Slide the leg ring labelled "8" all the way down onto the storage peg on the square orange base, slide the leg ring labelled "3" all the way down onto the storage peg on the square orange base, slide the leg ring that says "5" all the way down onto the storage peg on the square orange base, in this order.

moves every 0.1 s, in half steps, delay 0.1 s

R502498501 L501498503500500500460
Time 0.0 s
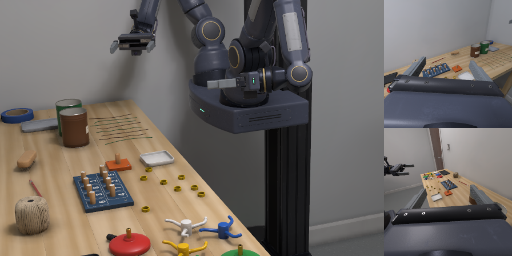C518 R448601767489507401401501511110e478528855 L510606662401507508510524597110e561533694

L497510505501498498460
R501500503 L490526508502494497460
R501500503 L483542510507486493500
L479552513511478488500
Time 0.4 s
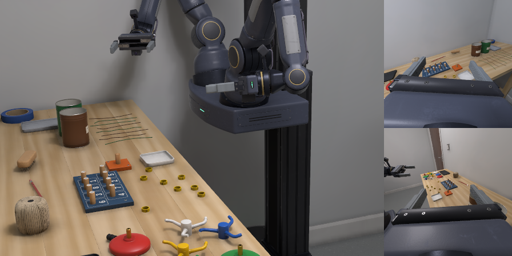C518 R448601767489507401401501511110e478528856 L508610663400509505507523597108e561534694

L477556513512474486460
L474558514513472485460
L475560512513472485466
L474560514513472485500
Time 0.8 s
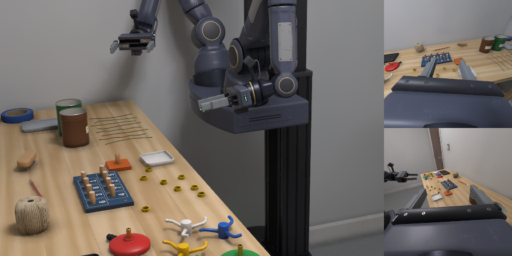C518 R448601767489507401401501511110e478528856 L502622665403519487489514598051e561535692

L477562513514470483500
L477560513514470483500
L475562512515472486500
L476562510515472486500
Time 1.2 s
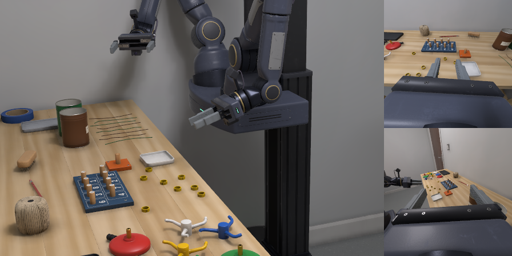C518 R448601767489507401401501511110e478528856 L496636668411533468469506595038e560539687

L477560509513472485500
L477562509514472483500
L481560507514472483500e465554452
L482558505513472485500
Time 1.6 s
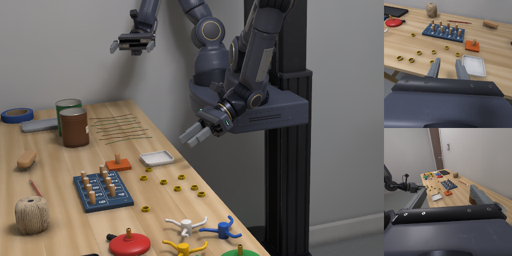C518 R448601767489507401401501511110e478528856 L491650669423546456450501587038e555549676

L486554503511478488500
L488548499506488494500
L494530498501494498500
L497512501
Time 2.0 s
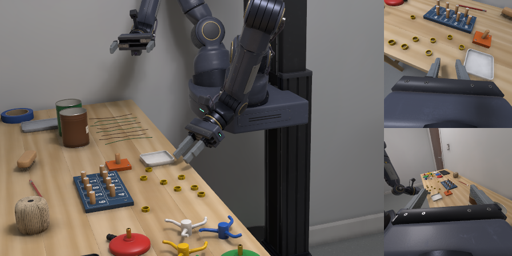C518 R448601767489507401401501511110e478528855 L488661670433554449440500580038e547560666

hold
L502498501
hold
L499488494501500498500
L497470483
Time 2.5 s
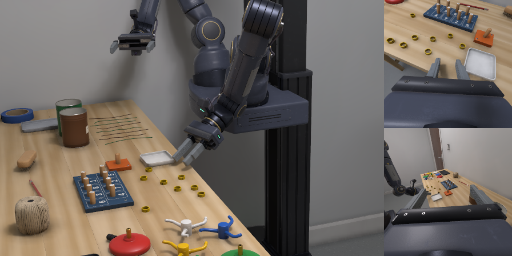C518 R448601767489507401401501511110e478528856 L487662670433554449439500579038e546563665

L493460464501496498500
L487462438504494498500
L480472419505494496500
L478478411503492495500
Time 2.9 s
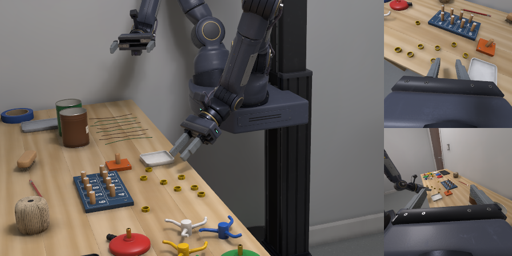C518 R448601767489507401401501511110e478528856 L485655661436556448437500578038e547550673

L478484408504492493500e477474523
L478490408506492494500e468484515
L478494408505490496500e468496505
L478500408503490495500e467508495
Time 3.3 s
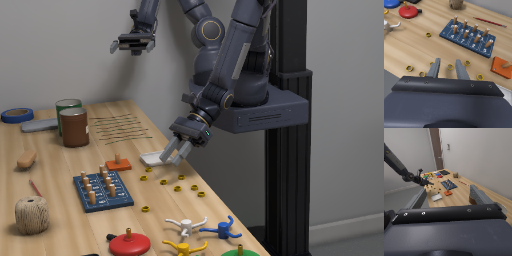C518 R448601767489507401401501511110e478528855 L480652641441561447433499574038e543544679

L477504409503492495500e466516489
L475506408505492496500e458520486
L477512412503492495500e451526484
L477518419503492495500e449532482
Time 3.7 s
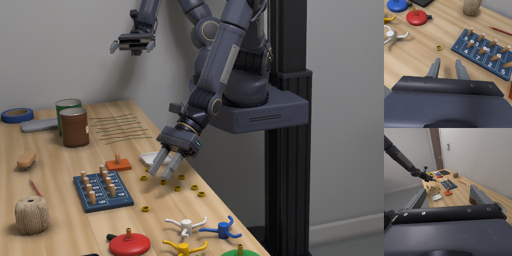C518 R448601767489507401401501511110e478528856 L474653620446565446428499569038e535547676

L479522435502494497500e456536483
L483522457e468532483
L491516477e479522488
L497506493e491510496
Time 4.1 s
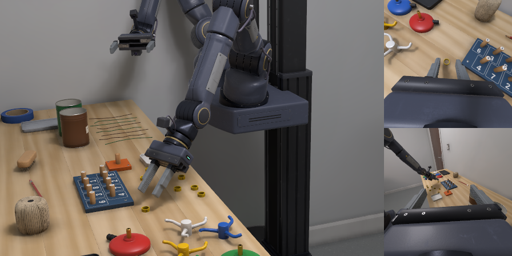C518 R448601767489507401401501511110e478528856 L469658606450567445425500567038e527554673

hold
hold
hold
hold
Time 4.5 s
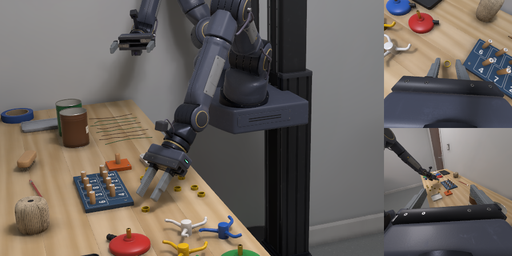C518 R448601767489507401401501511110e478528856 L468659605450567444425500567038e526556672

hold
L503496502
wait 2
L501500503
L497508498
L493518493e477518494
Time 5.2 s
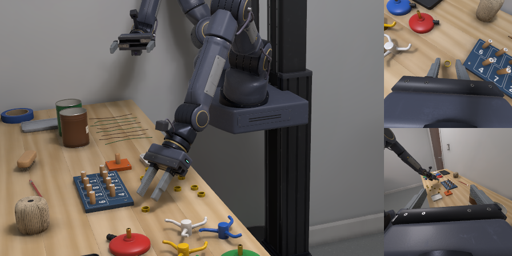C518 R448601767489507401401501511110e478528856 L468659605450567444425500567038e526555672

L493522493e475518495
L495516497500500500500e479516495
L499514497
L500510500
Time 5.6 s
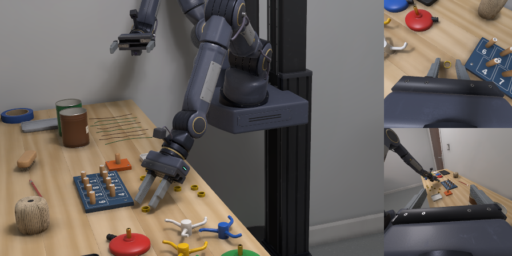C518 R448601767489507401401501511110e478528856 L467664603451567445425500566038e522559671

L502506501
hold
hold
L501496503500500500462
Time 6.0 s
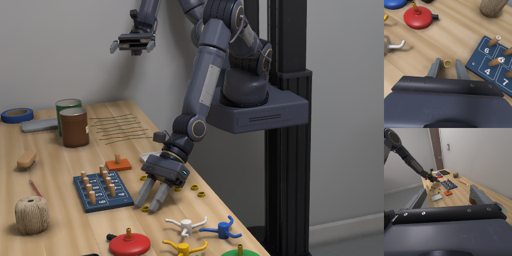C518 R448601767489507401401501511110e478528856 L467666603451567445425500566038e521560670

hold
hold
hold
hold
hold
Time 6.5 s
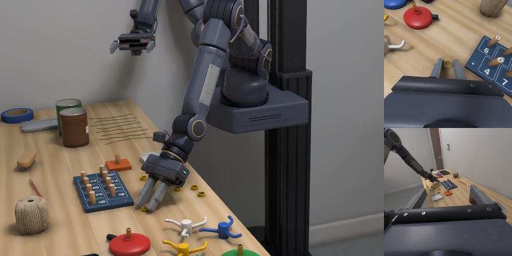C518 R448601767489507401401501511110e478528856 L467665603451567445425500566020e521560670

hold
hold
L499474509
L495450518500502500500
L486434546500506500500
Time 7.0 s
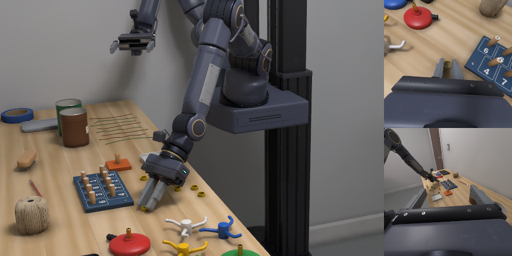C518 R448601766489507401401501511110e478528856 L467664603451567445425500566019e521559671

L479434570500508500500e484436556
L471442589500508500500e465436570
L467456599500508500500e457446575
L467468599500508500500e449456576
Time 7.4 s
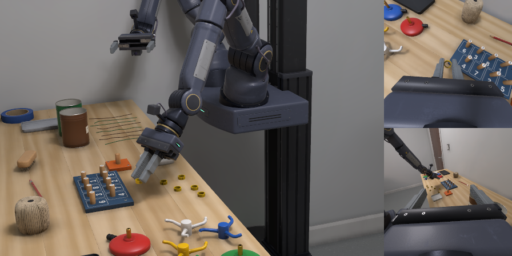C518 R448601767489507401401501511110e478528856 L462650617448567447429500570019e518545683

L466474605500508500500e444462583
L466482605500508500500e443472585
L464488606500508500500e440480592
L464494606500508500500e437488597
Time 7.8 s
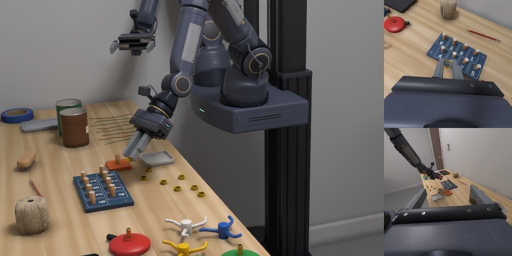C518 R448601767489507401401501511110e478528856 L455645639444567451433500574019e507537701

L463498608500508500500e436498606
L466506605498508499500e432510611
L468516601498508499500e432524616
L473526583500506500500e434538605
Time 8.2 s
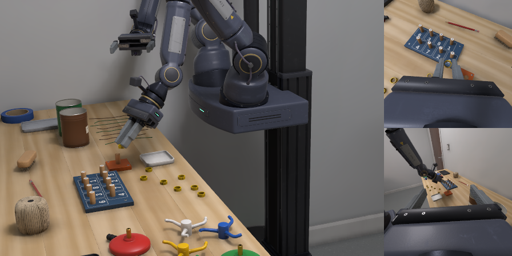C518 R448601767489507401401501511110e478528856 L447645662442567454438500578019e494536723

L480532561500504500500e441550588
L489532534e455546556
L497526512e468536526
L501514503e484520506
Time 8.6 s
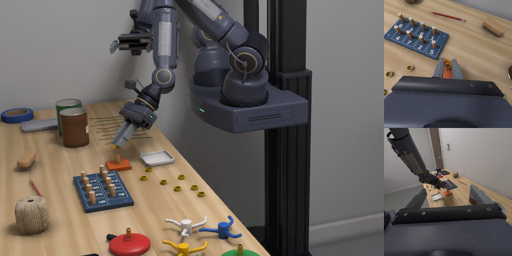C518 R448601767489507401401501511110e478528856 L443651676441567455440501580019e482545743

Le494508501
hold
hold
L501502498
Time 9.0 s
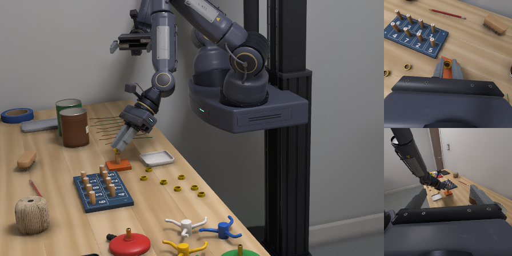C518 R448601767489507401401501511110e478528856 L443653676441567456440500580019e480547744

L501504498e490514508
L503506499e485520514
L502510501e484522513
L502518501e481530511
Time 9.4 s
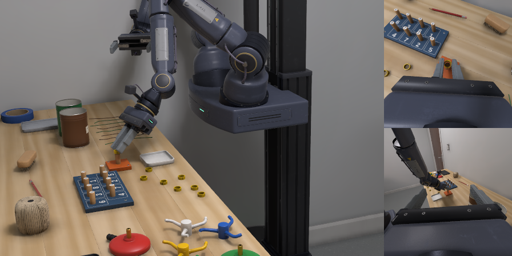C518 R448601767489507401401501511110e478528856 L443655676441567456440500580019e478549745

L503524499e476538510
L503528499e473542511
L503524499e478538512
L502518501
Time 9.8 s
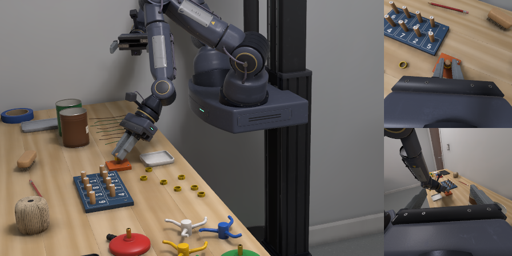C518 R448601767489507401401501511110e478528856 L443660676441567456440500580019e473557748

L502510501499500502519
hold
hold
hold
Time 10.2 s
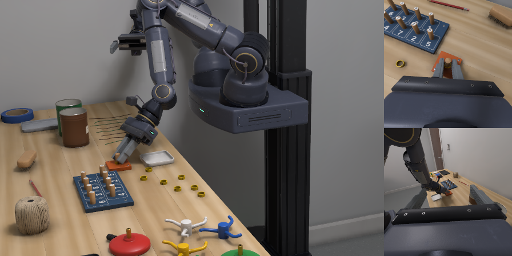C518 R448601767489507401401501511110e478528856 L443662676440567455440500580019e471561749

hold
hold
L501498498
hold
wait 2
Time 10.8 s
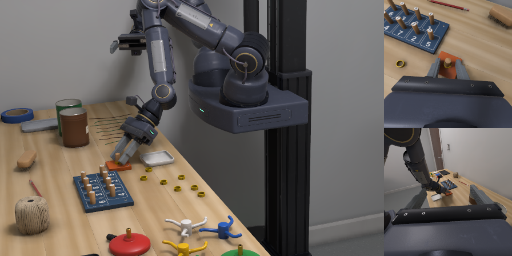C518 R448601767489507401401501511110e478528856 L443662676440567455440500580038e471561749

hold
hold
L503500499
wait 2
L501498498
hold
L503494499
L502478501
L506456499
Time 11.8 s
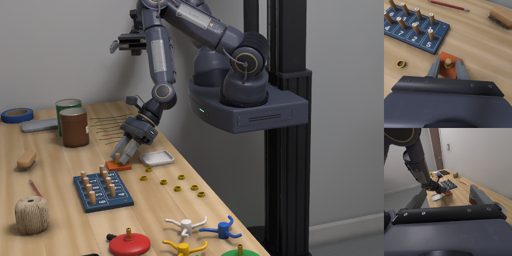C518 R448601767489507401401501511110e478528856 L443661676440567455440500580038e471561749

L516434491503498499500
L532424481503494499500
L555436465500490500500
L573456456501488498500
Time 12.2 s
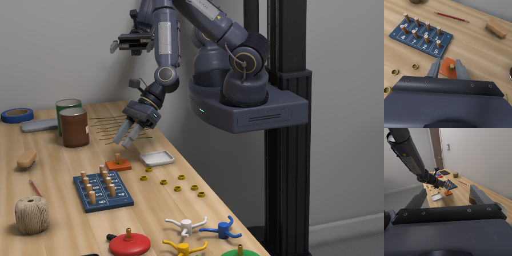C518 R448601767489507401401501511110e478528856 L447648673442567454438500578038e481547746

L584476448501486498500
L586490444500486500500
L583500445500488500500
L586508444501488498500
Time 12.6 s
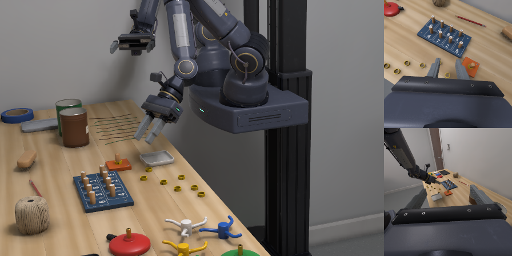C518 R448601767489507401401501511110e478528856 L465643662447568449431500572038e488539737

L587516443501486498500e495516432
L584520443501486498500e491526431
L582526442501488498500
L576530445500488500500
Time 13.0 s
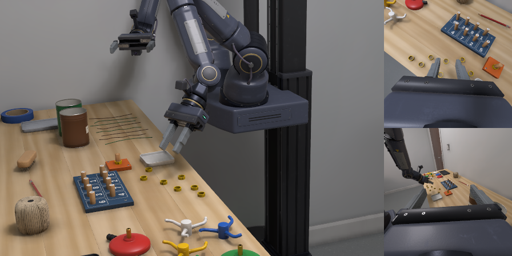C518 R448601767489507401401501511110e478528856 L483647649453569445424500565038e488542722

L573538446500488500500
L562540450501490498500
L542538459501492498500
L521530473
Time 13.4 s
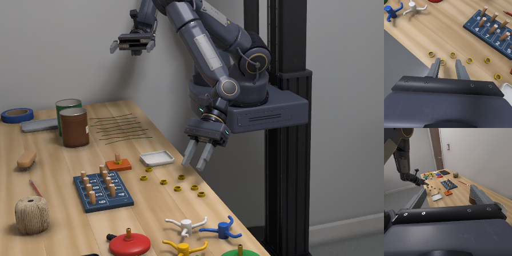C518 R448601767489507401401501511110e478528856 L497656637458570442419500559038e487551704

L508518488
L504504498
hold
hold
hold
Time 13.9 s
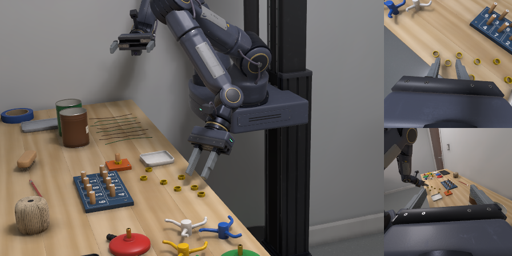C518 R448601767489507401401501511110e478528856 L499659634458570442419500558038e486556699

hold
hold
L501498503
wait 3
L496510495
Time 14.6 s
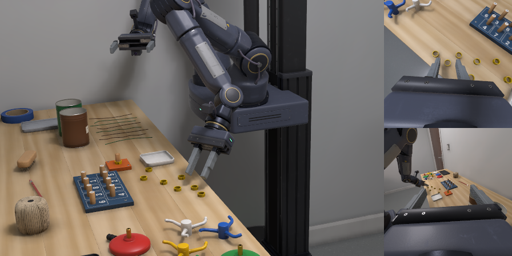C518 R448601767489507401401501511110e478528856 L498659635459570442419500558038e486556699

L492520490e486528493
L492522490
L497518493
L499514497
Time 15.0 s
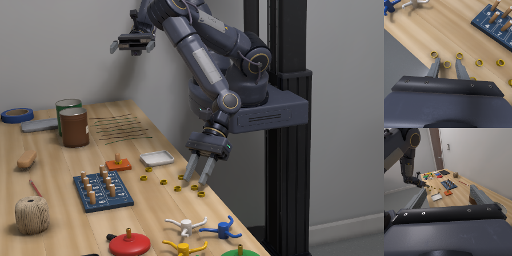C518 R448601767489507401401501511110e478528856 L497663633459570442418500558038e484560698

L500512500
hold
hold
hold
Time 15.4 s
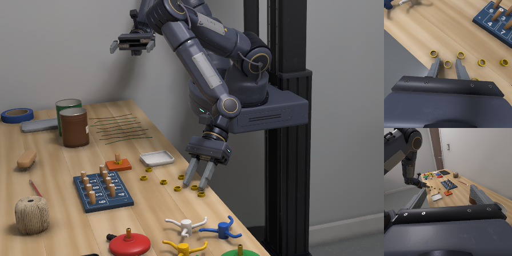C518 R448601767489507401401501511110e478528856 L497665632458570442419500558038e483563697

L502498501500500500462
hold
hold
hold
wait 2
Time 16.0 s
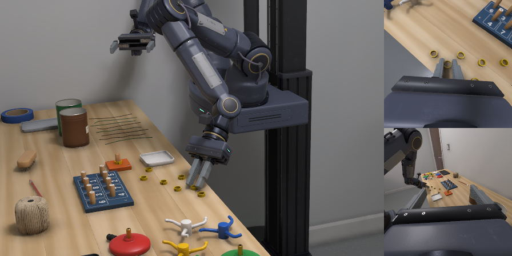C518 R448601767489507401401501511110e478528856 L497665632459570442419500558019e483563697

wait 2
L497478505499502502500
L489456512499504502500
L470440526500508500500
L453438538500510500500e512432568
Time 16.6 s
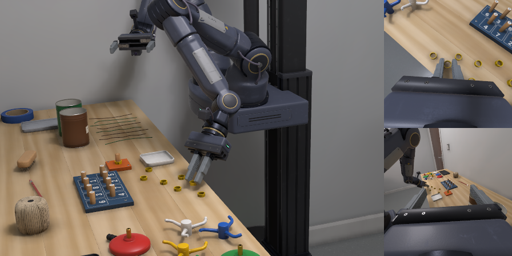C518 R448601767489507401401501511110e478528856 L495661633457569442419500559019e485558699

L436444551500512500500e507440579
L428456560500512500500
L425468561500512500500
L423474564500514500500
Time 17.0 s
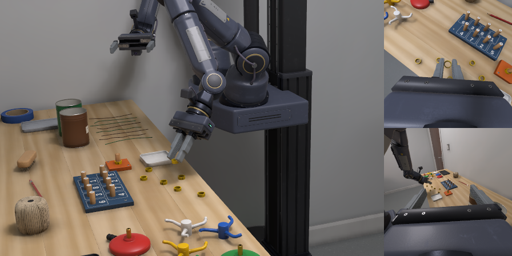C518 R448601767489507401401501511110e478528856 L483649644453569446425500566019e487545715

L423482564500514500500
L423488564500512500500
L421494563500512500500
L420500564500514500500
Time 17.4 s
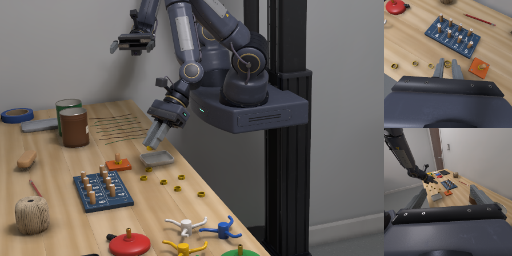C518 R448601767489507401401501511110e478528856 L465645658448570451431500573019e488540730

L420506564499514502500
L424514562501512503500e476522556
L439524551502510501500e471530546
L462528532e470534530
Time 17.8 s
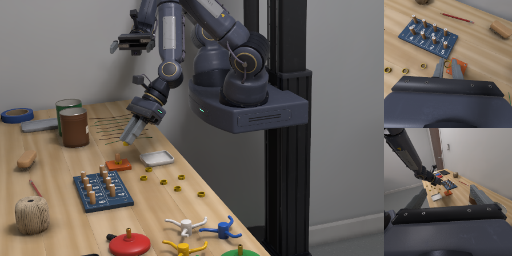C518 R448601767489507401401501511110e478528856 L448647672443569456439500579019e484542743

L480528518e474530516
L496522507
L503512499
hold
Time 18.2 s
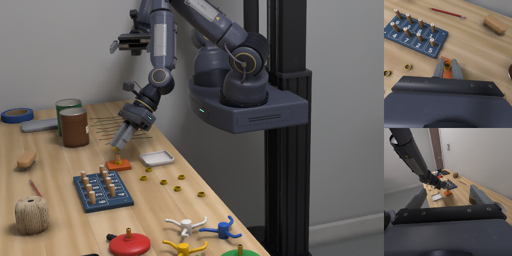C518 R448601767489507401401501511110e478528856 L442653676442569457440500580019e479549748

hold
hold
L500500500
L500504500
L503508499
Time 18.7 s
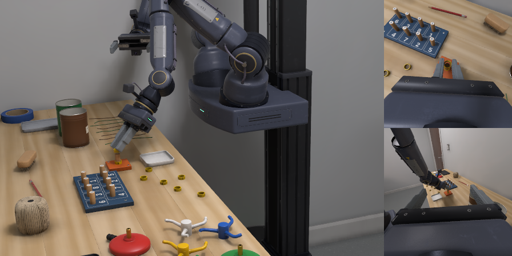C518 R448601767489507401401501511110e478528856 L442653676442570457440500580019e479549747

L503510499
L503514499
L502516501
L502516501
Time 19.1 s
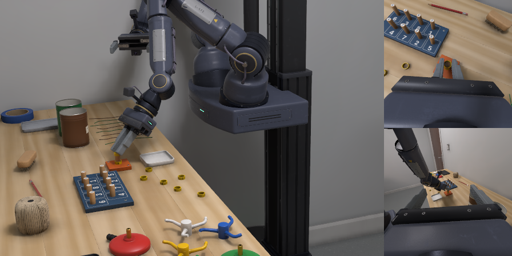C518 R448601767489507401401501511110e478528856 L442656676442570457440500580019e477552747

L503516499
L502514501
L500508500500500500519
hold
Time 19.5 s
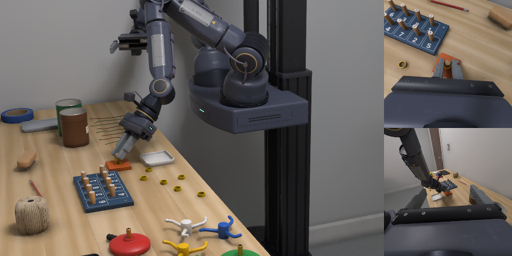C518 R448601767489507401401501511110e478528856 L442660676442570457440500580019e474556748

L503500499
hold
hold
hold
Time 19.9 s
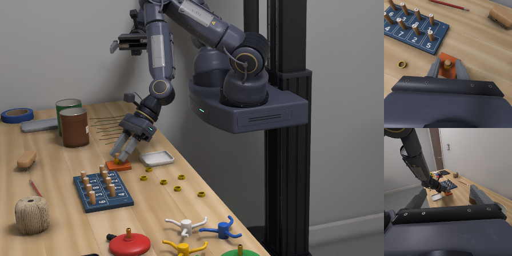C518 R448601767489507401401501511110e478528856 L442660676442570457440500580038e474556748

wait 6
L503478499
L505454496
L519434486
L532426474
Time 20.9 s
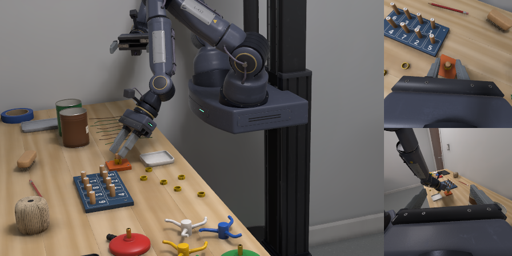C518 R448601767489507401401501511110e478528856 L443655676442569457440500580038e477551747

L551436457
L565452443
L571474437500498500500
L575486435
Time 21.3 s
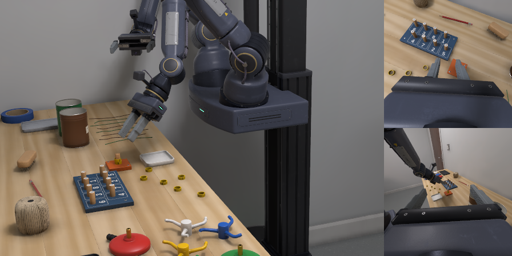C518 R448601767489507401401501511110e478528856 L453642667442570457440500580038e491537736

L576494433500498500500e519496433
L578502434e513506431
L575510435
L576514433500498500500
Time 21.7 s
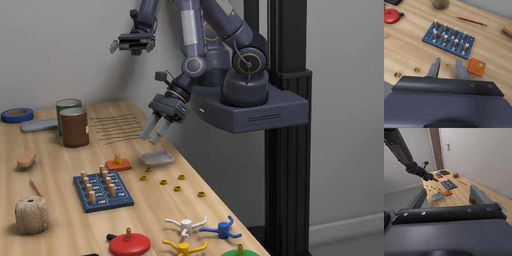C518 R448601767489507401401501511110e478528856 L469641653443570457439500580038e496535722

L578518434
L577522436
L573528438e498546424
L573534438500498500500e495556425
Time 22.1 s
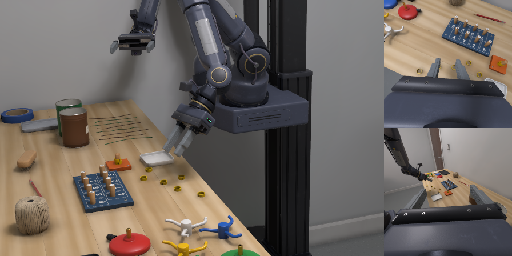C518 R448601767489507401401501511110e478528856 L485645638443570456439500579038e498540705

L567542444
L560544451
L542542466
L524534482497498501500
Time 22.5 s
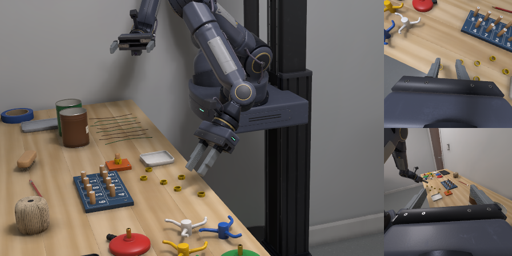C518 R448601767489507401401501511110e478528856 L499654625443570456438499579038e499553688

L512518493
L503504499
hold
hold
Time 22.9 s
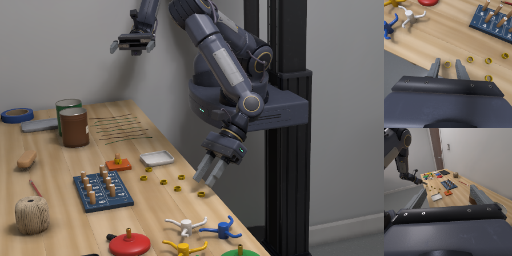C518 R448601767489507401401501511110e478528856 L502659622444569455438500578038e499558684

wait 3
L501496503
hold
L501498503
hold
hold
L498510499
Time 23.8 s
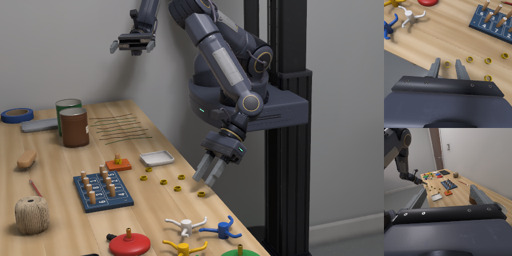C518 R448601767489507401401501511110e478528856 L502659623444569455438500578038e499558684

L493520496
L495522497
L498516499e490520493
L500514500
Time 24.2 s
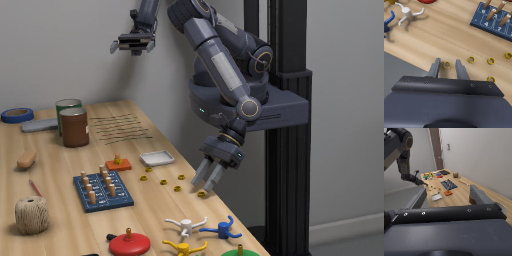C518 R448601767489507401401501511110e478528856 L501662622444569455438500578038e498561682

L500512500
L502506501
hold
hold
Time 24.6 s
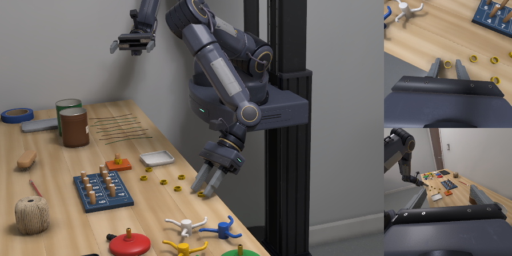C518 R448601767489507401401501511110e478528856 L501665622444569455438500578038e497564681

L501498503500500500462
hold
hold
hold
hold
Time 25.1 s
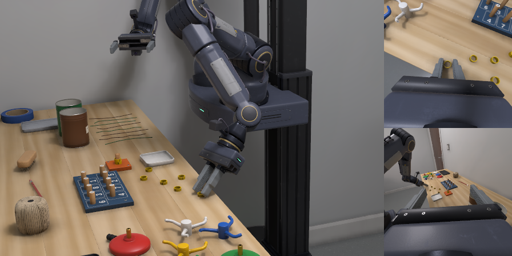C518 R448601767489507401401501511110e478528856 L501665622444569455438500578019e497564681

hold
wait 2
L498478506
L489454512
L472438527
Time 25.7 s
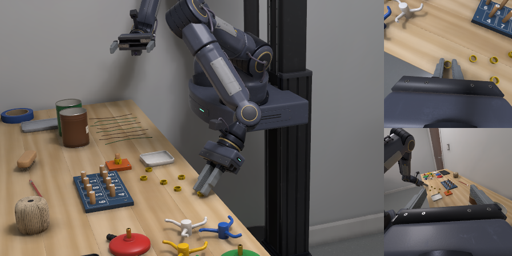C518 R448601767489507401401501511110e478528856 L500664622444569455438500578019e497562682

L455436545500502500500e494432566
L443442556e489436577
L437456561e492444576
L429464566500502500500e493450578
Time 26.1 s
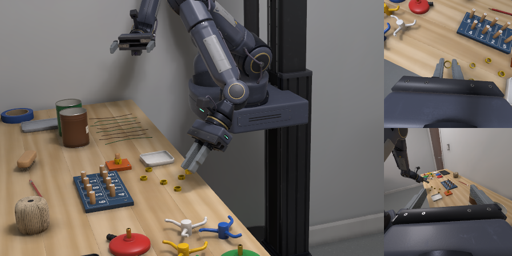C518 R448601767489507401401501511110e478528856 L491651630443569455438500579019e496548695

L427472569e492460576
L428480567e491470574
L427484569500502500500e488478574
L426490571e484486574
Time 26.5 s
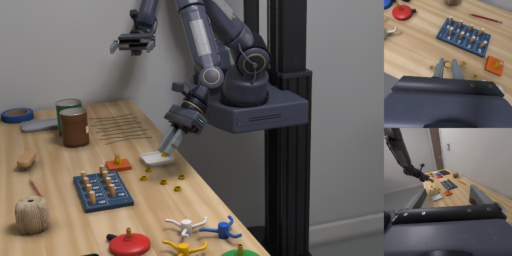C518 R448601767489507401401501511110e478528856 L476645645443569456439500579019e495539712

L427494569e481492571
L426498571502502501500e477500574
L426502571e473508576
L427510569e468518575
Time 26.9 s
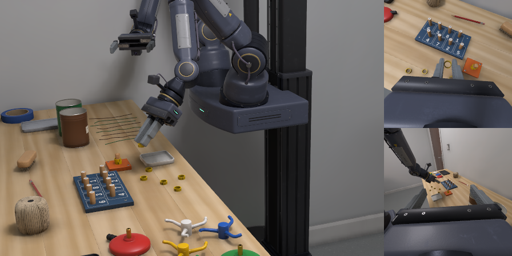C518 R448601767489507401401501511110e478528856 L460644660443570457440500580019e491537728

L432518565e466526569
L446528551500502500500
L463534537
L482530519
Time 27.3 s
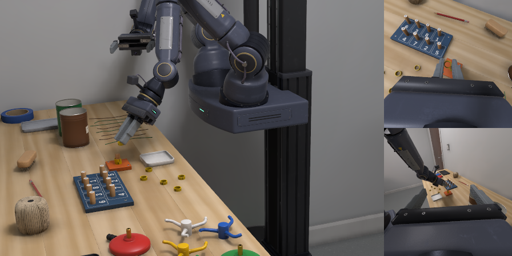C518 R448601767489507401401501511110e478528856 L445648674442570457440500580019e484542743

L496522507
L503510499
L503504499
hold
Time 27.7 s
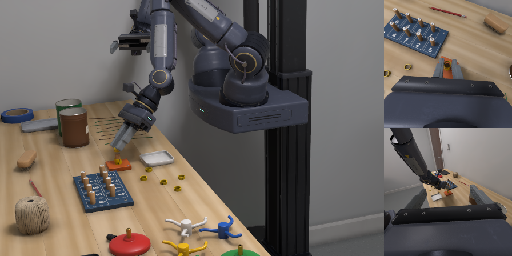C518 R448601767489507401401501511110e478528856 L442653676442570458441500581019e480548746

hold
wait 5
L501500498
L501504498
L503508499
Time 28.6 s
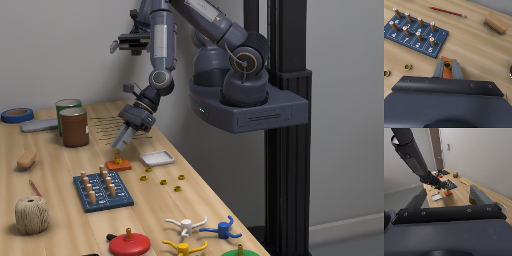C518 R448601767489507401401501511110e478528856 L442653676442570458441500581019e479548745

L503510499
L502514501
L502516501
L501514498
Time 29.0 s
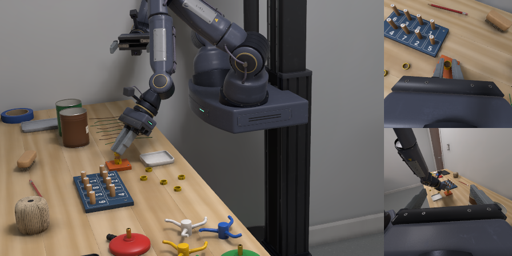C518 R448601767489507401401501511110e478528856 L442656676442570458441500581019e477550745

L501508498499500502519
hold
hold
hold
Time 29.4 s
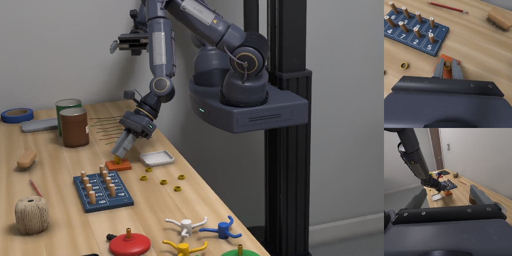C518 R448601767489507401401501511110e478528856 L442658676442569457441500581019e475553746

L502500501
hold
hold
hold
hold
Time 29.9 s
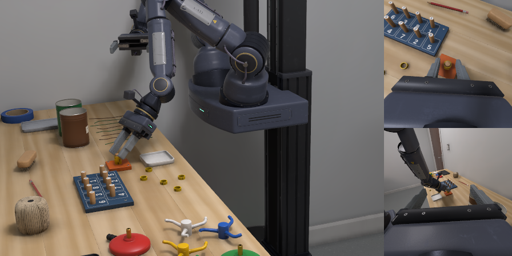C518 R448601767489507401401501511110e478528856 L442658676442569457441500581038e475553746

hold
L503480499
L504460501
L510442507
L519430515
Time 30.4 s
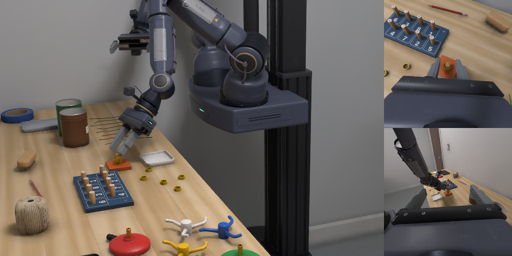C518 R448601767489507401401501511110e478528856 L443654676442569457441500581038e478549746

L537438527
L554452539e556458545
L560464543e547472556
L556474542
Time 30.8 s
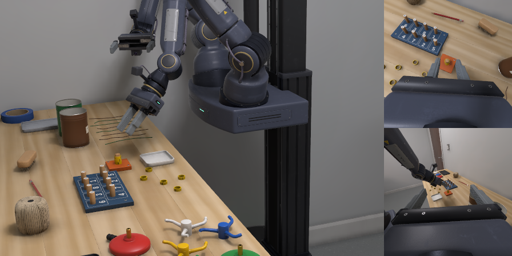C518 R448601767489507401401501511110e478528856 L450641682442569457441500581038e492536751

L545482533
L535488524
L517494511
hold
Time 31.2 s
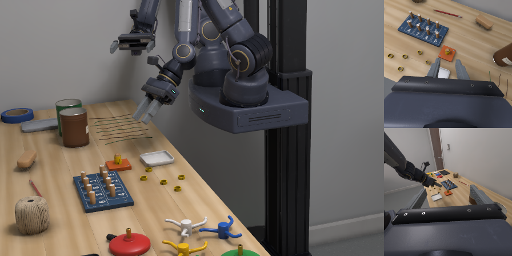C518 R448601767489507401401501511110e478528856 L460637689442569457441500581038e501532758

L503500499
hold
hold
hold
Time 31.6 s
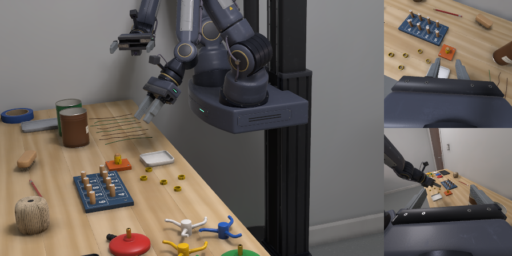C518 R448601767489507401401501511110e478528856 L461637689442569457441500581038e501532759

hold
hold
hold
hold
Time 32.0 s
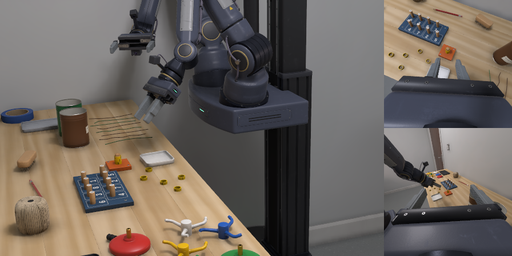C518 R448601767489507401401501511110e478528856 L461637689442569457441500581038e501532759

hold
hold
hold
hold
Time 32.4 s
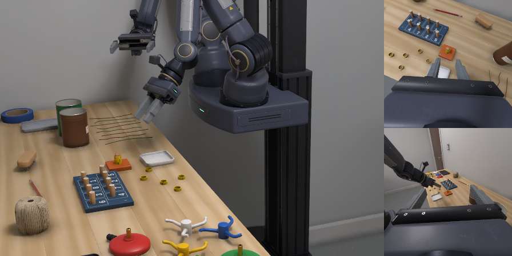C518 R448601767489507401401501511110e478528856 L461637689442569457441500581038e501532759

done
